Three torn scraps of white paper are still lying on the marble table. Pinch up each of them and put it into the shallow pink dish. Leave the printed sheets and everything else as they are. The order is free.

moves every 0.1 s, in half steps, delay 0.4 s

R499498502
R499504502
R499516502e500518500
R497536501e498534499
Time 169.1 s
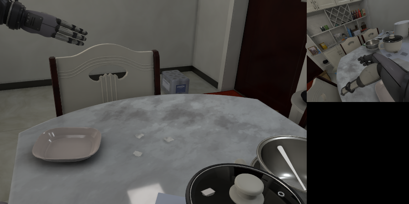C526 R446538436546541579583511446080t513490603i518589604m503590605r489590602e388530343

R497552501e498552499
R499564502e498560499
R499566502e500562500
R499560502e500558500
R499552502e500554500
R499548502e500552500
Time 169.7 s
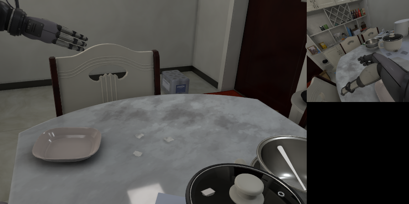C526 R446545435546541579583511446080t513490603i518589604m503590605r489590602e388537342

R499546502e500550500
R499536502e500546500
R497520501e498530499
hold
hold
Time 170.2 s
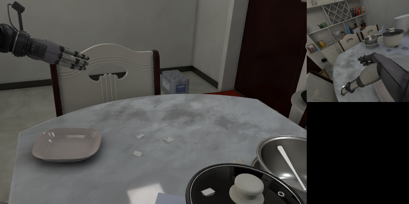C526 R446557436546541579583511446080t513490603i518589604m503590605r489590602e388549342

hold
hold
Rm500499500
Ri498500500m500484499r500491501
R499500502i496500500m500463488r500464495
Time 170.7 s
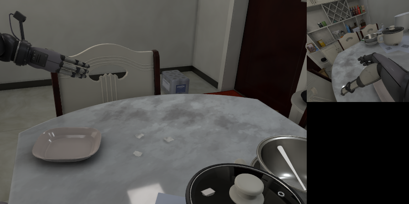C526 R446561436546541579583511446080t513490603i518589604m503590605r489590602e388552342

Ri496500500m501453468r502446473
Ri497500500m502464463r502456456
Rm502483472r502479460
hold
Rm500498494
Rt500501500m500500496r500500497
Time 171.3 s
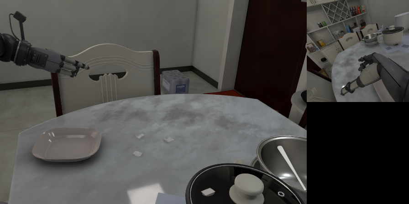C526 R446561435546541579583511446063t513490603i514589604m504541578r491537579e388552342

R506502502497504501500t500508501i500492501
R515508499494512506500t500511498i500489497
R535518496490520511500t500514492i500487491
R554528494484530518500t500513487i500488487
R572540492481536521500t500510489i500490490
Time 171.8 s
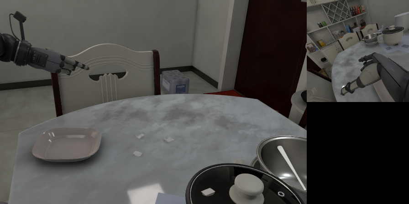C526 R446561435546541579583511446057t513492604i513587604m505537563r491534556e388552343

R588552488480538523500t500509494i500493496
R595564486480538523500t500507499i501494499m500500499r500500499
R597570485481538521500t500501499i500496499m500499500r501500500
R593576486479540520500t500504498i500495498m500499500e553504578
R590580487479540520500t501513495i502488495m500500498r500501498
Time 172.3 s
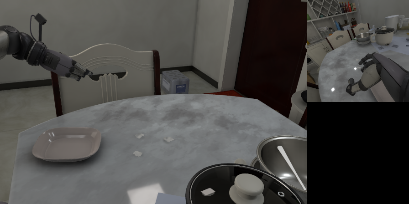C526 R458568433555555563569513429028t513511592i513567592m505537563r491534556e396547352

R581582488481540521500t500502499i500501500m500501500r499500500
R572580492480538523500t500503500i500497500m500500499r499500499
R557574493480538523500t500494502i499506503m500500501r500500501
R545566496478538522500m500500501
R530552497481536519500i499504501
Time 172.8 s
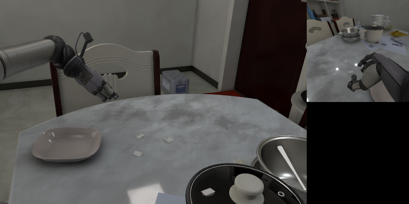C526 R478585430559572537544510411012t514521589i515557589m505537561r492534554e407548369

R520536498484530516500
R509520499491522510500
R504508499494512504500
R499502502
hold
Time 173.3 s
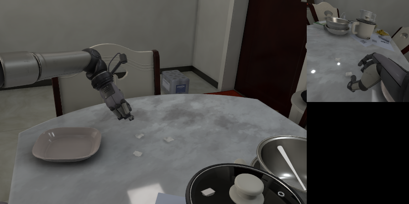C526 R488599428553584511518502402021t514516591i513563592m505537562r492534555e413552389

R497498501
hold
hold
hold
R497496501
hold
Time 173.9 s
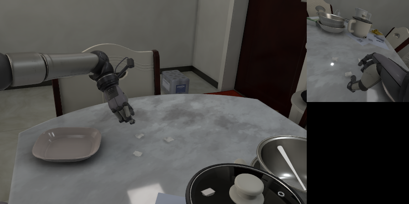C526 R489600427552585506513500401022t514516591i513563592m505537562r492534555e413553393

hold
R497496501
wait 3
R506516500
R516534497
R523550493
R526550492
R519544493
R509534497
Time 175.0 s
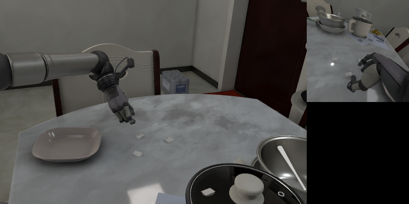C526 R490602427551585506513500401022t514516591i513563592m505537562r492534555e413554394

R503524499
R500516500
hold
R497502501
hold
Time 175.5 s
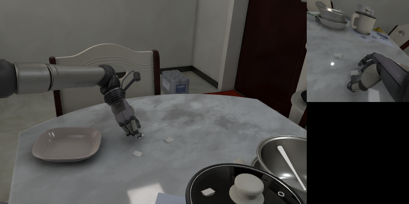C526 R493611426551586506513500401022t514516591i513563592m505537562r492534555e414559397

R497498501
hold
hold
R497500501
R497502501
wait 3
R497502501
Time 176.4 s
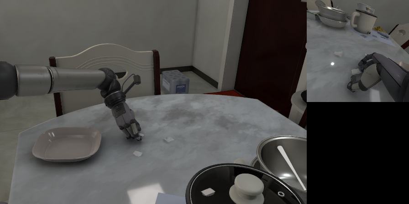C526 R494613426552585506513500401022t514516591i513563592m505537562r492534555e414560397

R497504501
hold
hold
R499502502t500504500i500496500
R499504502t501505500i501495500
hold
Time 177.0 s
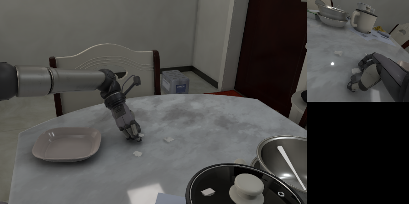C526 R494614426552585506513500401021t514516591i513563592m505537562r492534555e414560397

Rt500503500i501495500
Ri500495500
Rt499502500i500495500
Rt499503500i500495500
R498502499t500504500i501495500
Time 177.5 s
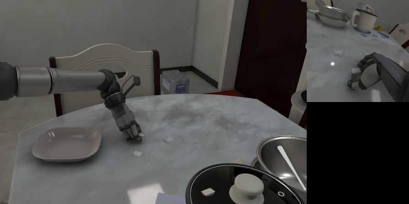C526 R494614426552585507513500401014t515520590i515557591m505537562r492534555e414560397

Rt500504500i501495500
Rt499504500i500495500
Rt499504500i500495500
Ri500496500
Rt499503500i500496500
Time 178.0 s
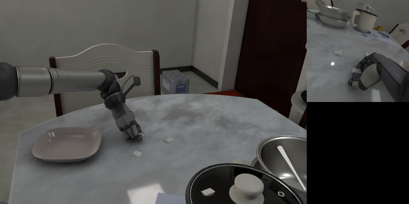C526 R493614426552585507513500401007t515524590i515550591m505537562r492534555e414560397

Rt499503500i500496500
Rt499504500i500496499
Rt500504500i501496499
Rt500504500i501496499
Rt499504500
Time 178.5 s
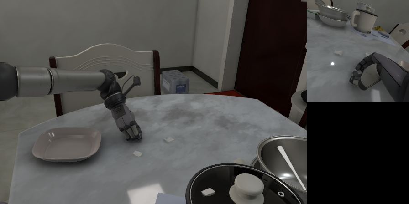C526 R493614426552585507513500401000t515528590i516544592m505537562r492534555e414560397

Rt499504500
R500500500t499501500i500498499
R500494500t500504498i501496497m500500499r500500499
R498486499t500506497i501493496m500500497r500500497
R492472498t500507496i501493495
R485458495t500505498i500495497m500500497
R473452491t500503499i501496498m500500497r500500498
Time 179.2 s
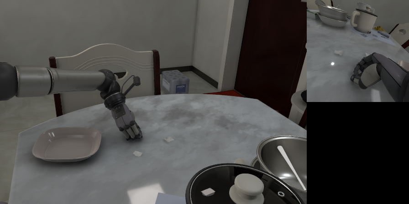C526 R493614426552585507513500401000t515531591i517542592m505537562r492534555e414560397

R466454489r500500498
R471466491m500500497
Rt500504498r500501499
Rm500500499
hold
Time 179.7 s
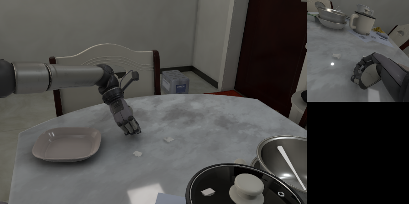C526 R491608425552585507513500401000t515531591i518541592m505537558r492534552e414556392

hold
R485494495500496500500
R470490488500494500500
R443486475500490500500e485488428
R421484464500486500500e477486409
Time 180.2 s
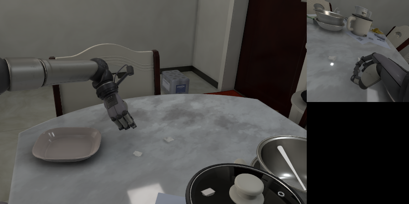C526 R488605424552585506513500401000t515531591i518541592m505537556r492535550e413554390

R403486456499484502500i499496497e467490393
R393490453499484502500t500505498r500500499
R391502452499484502500i500495496m500500499
R395516454500484500500t501506497i501494496m500501498r500501498
R412534461499484502500t501507497
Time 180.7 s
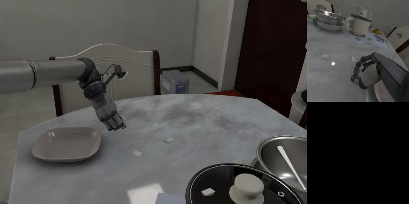C526 R477603418551585510520500402000t515531591i517541592m505537556r492535550e410552376

R432544470499484502500t501507496i501493495m500501498r500501498
R457544482499486502500
R476536490499490502500
R489524496t501505497i501495496
Rt501503499i501496498m500500501r500500501
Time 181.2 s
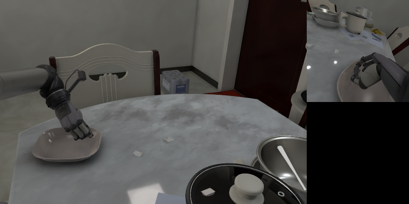C526 R457607409549586516532500405000t515531591i518541592m505538554r492536548e402553357

Rm500499502r500499501
Rr500499502
Ri500496497m500499502
R499498502t501504498
Rr500500501
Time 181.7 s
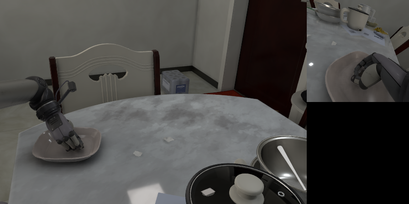C526 R454612408547586518536500407000t514531591i517541592m505537554r492536548e400555355

hold
R501498503
hold
hold
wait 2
R497500501t501503499i501498498m500500501
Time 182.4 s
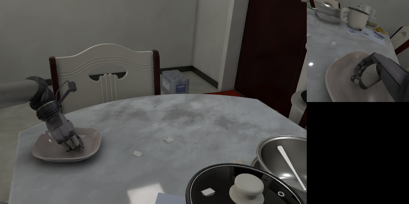C526 R454612408547586518536500407000t514531591i516541592m505537556r492535550e400555355

Rt500497500i499506500m500500502r500499503
Rt500490501i498515500r500499504
Rt500488501i498518500m500500505r500499505
Ri498513500m500500505
Rt500496499
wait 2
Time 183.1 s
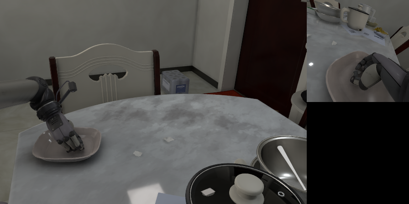C526 R454612408547586518536500407009t514523591i515553592m505537558r492534554e400555355

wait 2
R504482501501496498500t499495500i499504500
R513464498501492498500
R540446494501486498500
R569442489500482500500
R600458484500480500500
R616480480500480500500e509502511
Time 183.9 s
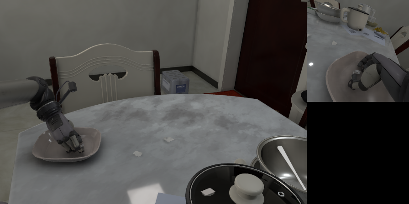C526 R455611408547586519537500407019t514517590i514561592m505537562r492534555e400554354

R614502480501480498500
R602512482501480498500
R578514487501482498500
R553512492499486497500
R528508497
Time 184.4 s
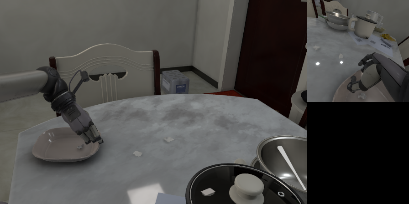C526 R472603406544586525549500413023t513515590i513563592m505537562r492534555e399553354

hold
R502500501
hold
hold
hold
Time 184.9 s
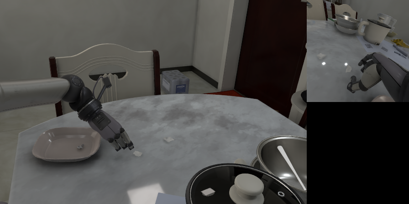C526 R486605403542586529557500418023t513515590i513564592m505537562r492534555e401554357

hold
hold
R497498501
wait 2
R510508503
R522520505
R534530507
R536532505
R526532504
R516528503
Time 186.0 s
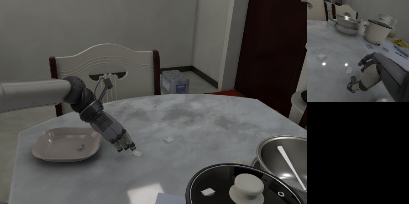C526 R488607404543586529557500418023t513515590i513564592m505537562r492534555e402554358

R506520502
R502512501
R499506502
hold
hold
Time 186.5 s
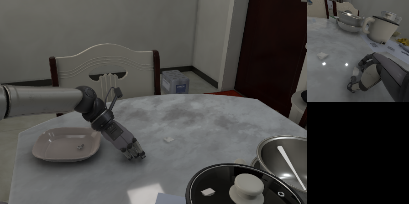C526 R493613404543586529557500418023t513515590i513564592m505537562r492534555e405556363

R497504501t501503500i501496500
Rt501504500i501495500
hold
R500504500t500503500i500495500
Rt500503501i500496501
Ri500496501
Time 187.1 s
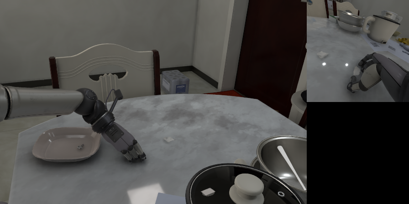C526 R493614405543585530558499418020t514516590i514561591m505537562r492534555e405557363

Rt499503500i500496500
Rt499504500i500495500
Rt499504500i500495500
Rt500504500i501495500
Rt499504500i500495500
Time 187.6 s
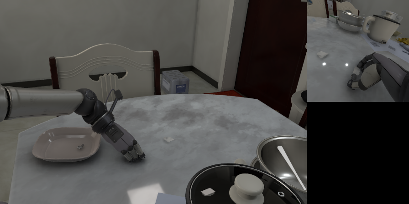C526 R493614404543585530557499418013t515520591i515555592m505537562r492534555e405557363

Rt499504500i500495500
Rt499504500i500496500
Rt499504500i500496500
Ri500496500
Rt499504501i500496500
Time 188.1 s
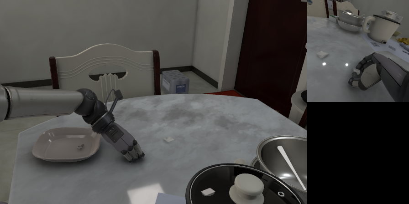C526 R493614404543585530557500418005t515525590i515548591m506537562r492534555e405557363

Rt499504500i500496499
Rt499504501i500496499
Rt499504500
Rt499505500
Rt500502499i501497498
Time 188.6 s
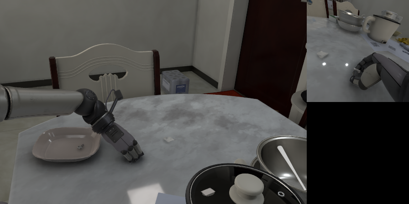C526 R493614405543585530558500418000t515530590i516542592m506537562r492534555e405557363

Rt500505497i501495496m500500498r500500499
R500496500t500507496i502492495m500500497r500500497
R497486501
R491472501m500500497
R485458501t500505498i501495497r500500498
R472452502t500503499i501496498m500500497r500500498
R466454502r500500498
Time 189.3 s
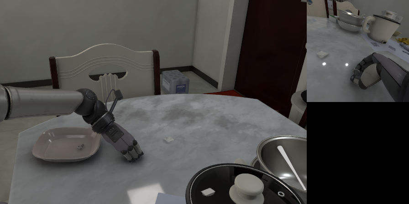C526 R493614404543586529557500418000t515531590i516542592m506537560r492534553e405557363

R470468503i501496497m500500498r500501498
hold
R493494502
hold
hold
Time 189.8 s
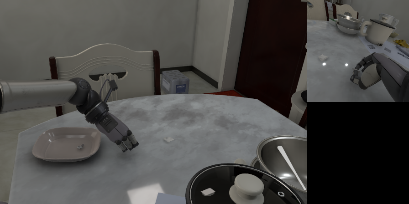C526 R488606405543585529557499418000t515530591i517542592m506537556r492534550e403553359

hold
R485494501500496500500
R467492504500492500500
R437486505500488500500m500500501r500500501
R412484507500486500500e457510444
R393486507499484502500
R382490508499484502500t500504498
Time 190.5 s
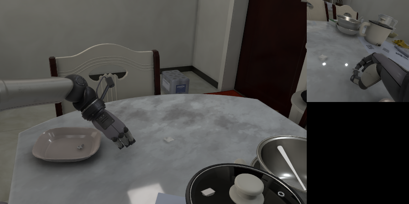C526 R486605405542586530558500419000t515530591i517542592m506537556r492535549e401553357

R379502509499482502500t500505498i501495497m500500499r500500499
R383516511500482500500m500500498
R400532510500482500500t500506497i500494496r500501498
R424544507500484500500m500500498
R452546506499486502500t500504498i498496497m500501498r500501498
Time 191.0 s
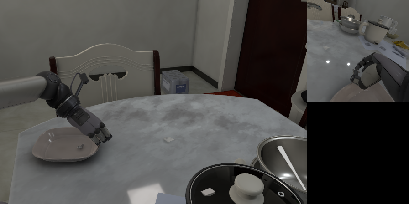C526 R467603406539586534567500425000t515531590i517542592m506537557r492535550e391556345

R474538502499488502500t500503499i497497498m500501500r500499500
R489524501m500500501r500499501
Rm500500502
R497502501r500500501
Rr500500501
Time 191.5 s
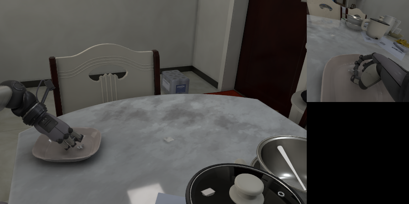C526 R449610407534586538575499434000t515531590i518541592m506537554r492536548e384560339

Rm500500501
R499498502
hold
hold
R501500503
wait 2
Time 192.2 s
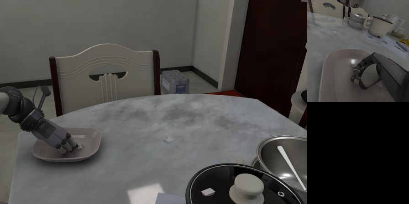C526 R448612407533586539576500436000t514531590i516542592m506537556r492535550e384560338

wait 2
Rt500500499i500501499m500500502r500499502
Rt500493500i499511500m500499503r500499504
Rt500489501i498517500m500500503r500499505
Rt500489501i498516500
Rm499500504
Rr500500501
Ri500501500
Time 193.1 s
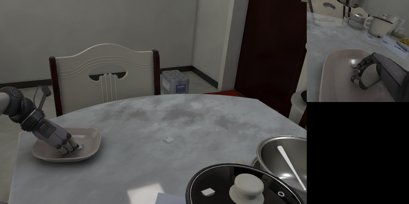C526 R449612407533586539576500436005t514525590i515551592m506537558r492534553e384560339

Rm500500501
hold
hold
R510482503500496500500t499494500i499506500
R523464505500494500500
R556450510500490500500
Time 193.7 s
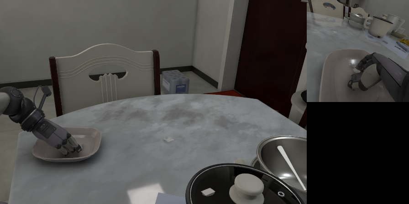C526 R449612407533586539576500436017t514519591i514560591m505537562r492534555e384560339

R587448516500488500500
R615458520500486500500
R631470523501486498500e559476553
R637486525501486498500
R639498526501486498500
R639506526501486498500
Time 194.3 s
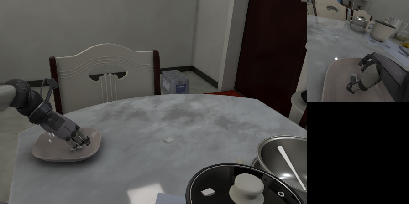C526 R459605409530586541580500440025t513513591i513566591m505537562r492534555e388557342

R637510525501486498500
R627512522501486498500
R613514520501486498500
R587512516501488498500
R560510511501490498500
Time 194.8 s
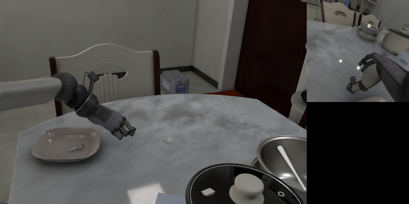C526 R490603415526586545587500450025t513513591i513566591m505537562r492534555e402553358

R532504504
hold
R504498501
hold
hold
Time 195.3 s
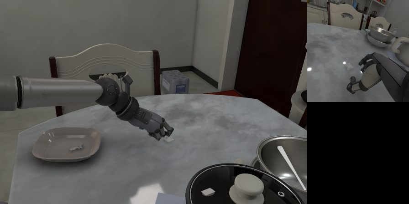C526 R508606418522585547590500457025t513513591i513566591m505537562r492534555e410556374

hold
hold
hold
R496498499
hold
hold
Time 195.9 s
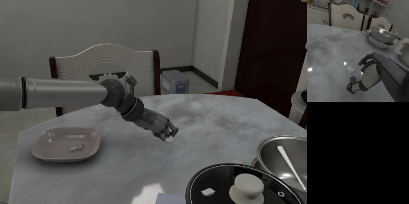C526 R509606418522585547591500457025t513513591i513566591m505537562r492534555e410557375

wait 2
R508508509
R518518516
R527528521
R529530522
R522530517
R513528513
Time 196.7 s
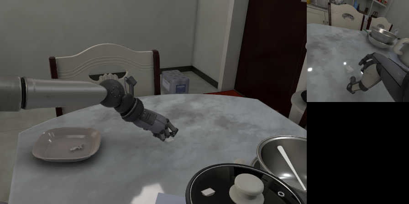C526 R509606419522585547591500458025t513513591i513566591m505537562r492534555e411558376

R504520506
R499512502
hold
R497502501
hold
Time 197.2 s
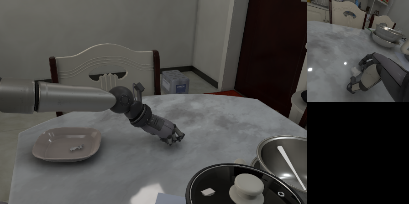C526 R514613422522585547591500458025t513513591i513566591m505537562r492534555e413563385

hold
R497504501t500504500i501496501
R497504501500498500500
Rt500504500i500495500
Ri500495500
Ri500495500
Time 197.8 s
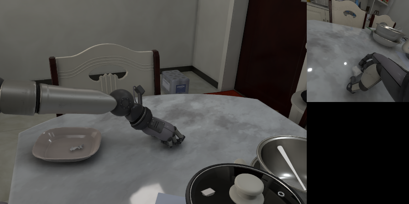C526 R514614422522585547590500457025t514513591i513565591m505537562r492534555e413564386

Rt500502500i501495500
Rt500503500i501495500
Rt500504500i501495500
R500502500t499504500i500495500
Rt499504500i500496500
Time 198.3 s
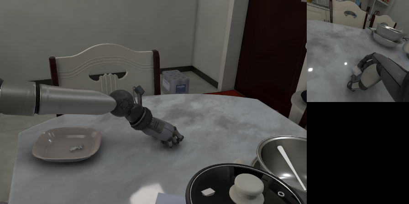C526 R514614422522585548591500458017t515517590i514558591m505537562r492534555e413564385

Rt499504500i500496500
Rt499504500i500496500
Rt499504500i500496500
Rt499504500i500496500
Rt499504500i500496500
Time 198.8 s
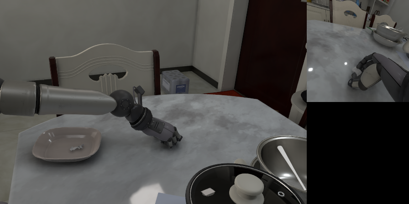C526 R514614422522585548591500458009t515522590i515551591m505537562r492534555e413564386

Rt500504500i501496500
Ri501496500
Rt499504501i500496500
Rt499504500i500496499
Rt499504500i500496499
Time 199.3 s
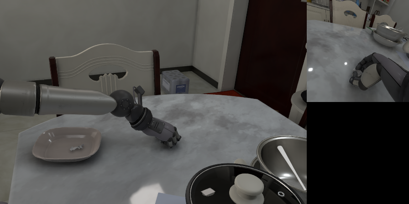C526 R514614422522585548591500458000t515528590i516545591m505537562r492534555e413564386

Rt499504500
Rt499504500
hold
Rt499501499i500499499
Rt500503498i501496497m500500499r500500499
Rt500506497i501494496m500500497r500500497
Rt500507497i501493496
Ri501493496m500500497
R498494499m500500497r500500498
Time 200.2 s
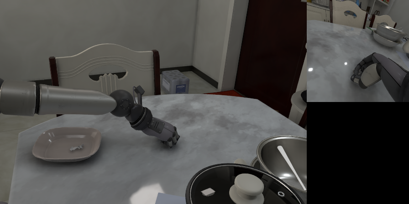C526 R514614422522585548591500458000t515532590i516542591m505537562r492534555e413564386

R497486501r500500498
R492472498m500500497r500500498
R484458499t501506497i502494496r500500498
R472452495t500504498i501496497m500500498r500500498
R464452495m500501498r500501498
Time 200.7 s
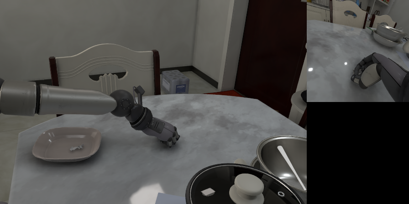C526 R514614422522585547591500458000t515532590i516542592m505537557r492534551e413564385

R470466495t500503499m500501499r500501499
Rr500501500
Rm500500501
Rr500500501
hold
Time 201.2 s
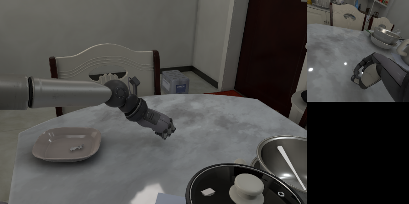C526 R509606421522585548591500458000t515532591i516542592m505537554r492535549e411557377

Rm500500501
hold
hold
hold
Rt501504498
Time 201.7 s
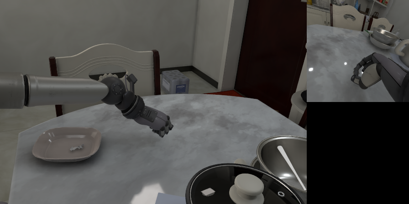C526 R509605421522585548591500458000t514531591i516541591m505537555r492535549e411556376

hold
hold
hold
hold
hold
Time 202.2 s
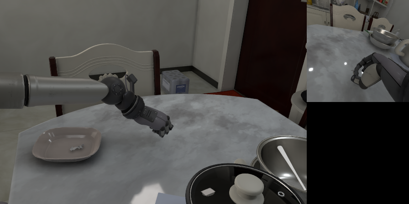C526 R509605421522585548591500458000t514531591i516541591m505537556r492535550e411556376

hold
hold
hold
hold
hold
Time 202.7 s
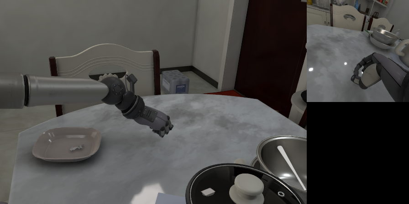C526 R509605421522585548591500458000t514531591i516541591m505537556r492535550e411556376

R482496498500502500500
R460492493500504500500e484490457
R428488487498508499500e467482426
R401486481498510499500
R381484478500512500500
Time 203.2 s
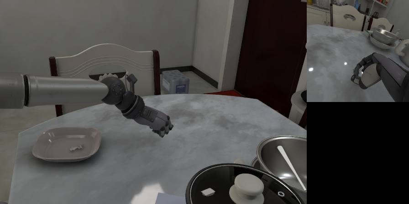C526 R508605421522585548591500458000t514531591i516541591m505537556r492535550e411556376

R371486477500512500500
R366490478500512500500t501505497i501495497m500500499
R366494478499512502500t501506497m500500498r500501499
R364500477499512502500i501494496r500501498
R365504475499512502500t500507497m500500498
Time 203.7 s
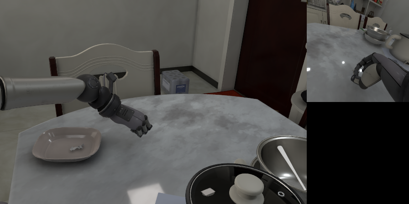C526 R489603417525585545588500452000t514531591i516541591m505537556r492535550e402553358

R367512476499512502500
R371520477499512502500r500500499
R387532480499512502500
R406540485499512502500t501507496
R436542490499510502500
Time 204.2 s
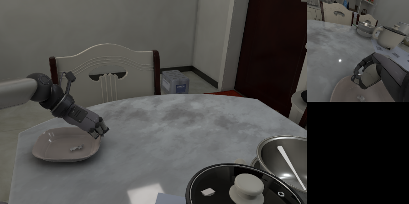C526 R462603411530585543583500444000t514532591i516541591m505537553r492536548e388556342

R459538495497508501500t501505498i501495497
Rt501503499i501496498r500500501
Rm500500501
R497504501m500500502r500499502
hold
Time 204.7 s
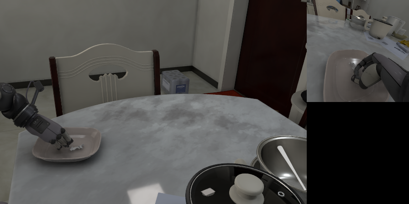C526 R443610407532586540578500438000t514532590i516542592m505537553r492536547e381561336

Rm500500502
Rr500500501
hold
hold
R501500503
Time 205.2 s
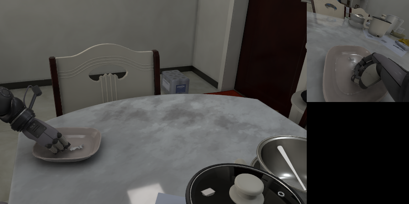C526 R443612407532586539578500437000t514532591i517542592m505537556r492535550e381561337

hold
R501500503
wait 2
Rt501502499i500498498m500499501r500500501
Rt500496500i499506500m500499503r500499503
Rt500490500i498515500m500500505r500499504
Rt500487501i498517500m500500505r500499504
Ri498513500m500500504r500500503
Rt500495500r500500502
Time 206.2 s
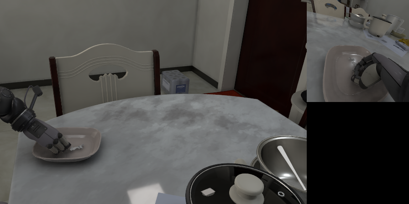C526 R443612407532586539578500437000t514531591i516542591m505537557r492535551e381561337

hold
hold
hold
hold
R499476502t499493500i499508500
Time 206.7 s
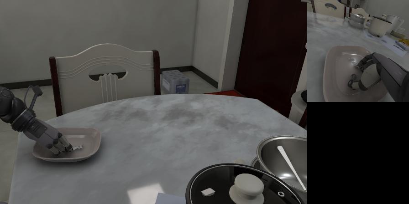C526 R443612407532586539578500437017t514519591i514560592m505536563r492534555e381561337

R498452499t499486505i499516507
R496416499t499483510i499521513
R494392494t499480512i500521511
R490380491t502482507
R486384485t500489503i500506500
R484406484
R483432486t499498500
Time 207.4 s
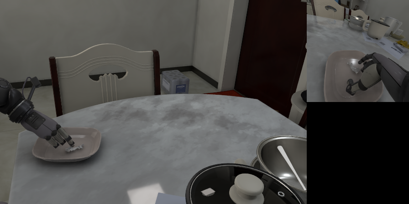C526 R443601407533586539578500437046t513501601i512583604m505536563r492534555e379560336

R490462493t499499500
R495482496
hold
hold
R499500502
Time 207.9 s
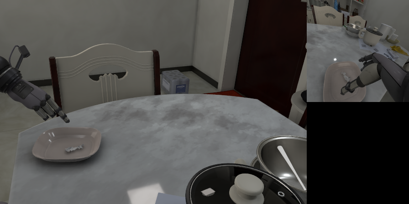C526 R440583404532586539578500437061t513490603i513589604m505536563r492534555e376560334

hold
hold
hold
hold
hold
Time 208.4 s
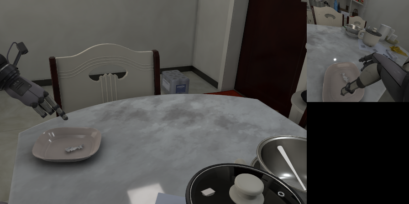C526 R440582403533586539578500437061t513489603i513589604m505536563r492534555e376560334

hold
hold
hold
hold
hold
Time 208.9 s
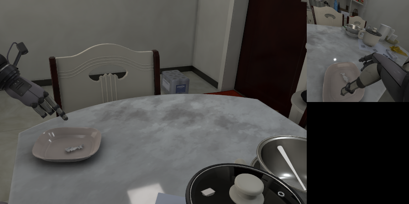C526 R440582403532586539578500437061t513489603i513589604m505536563r492534555e376560334

done
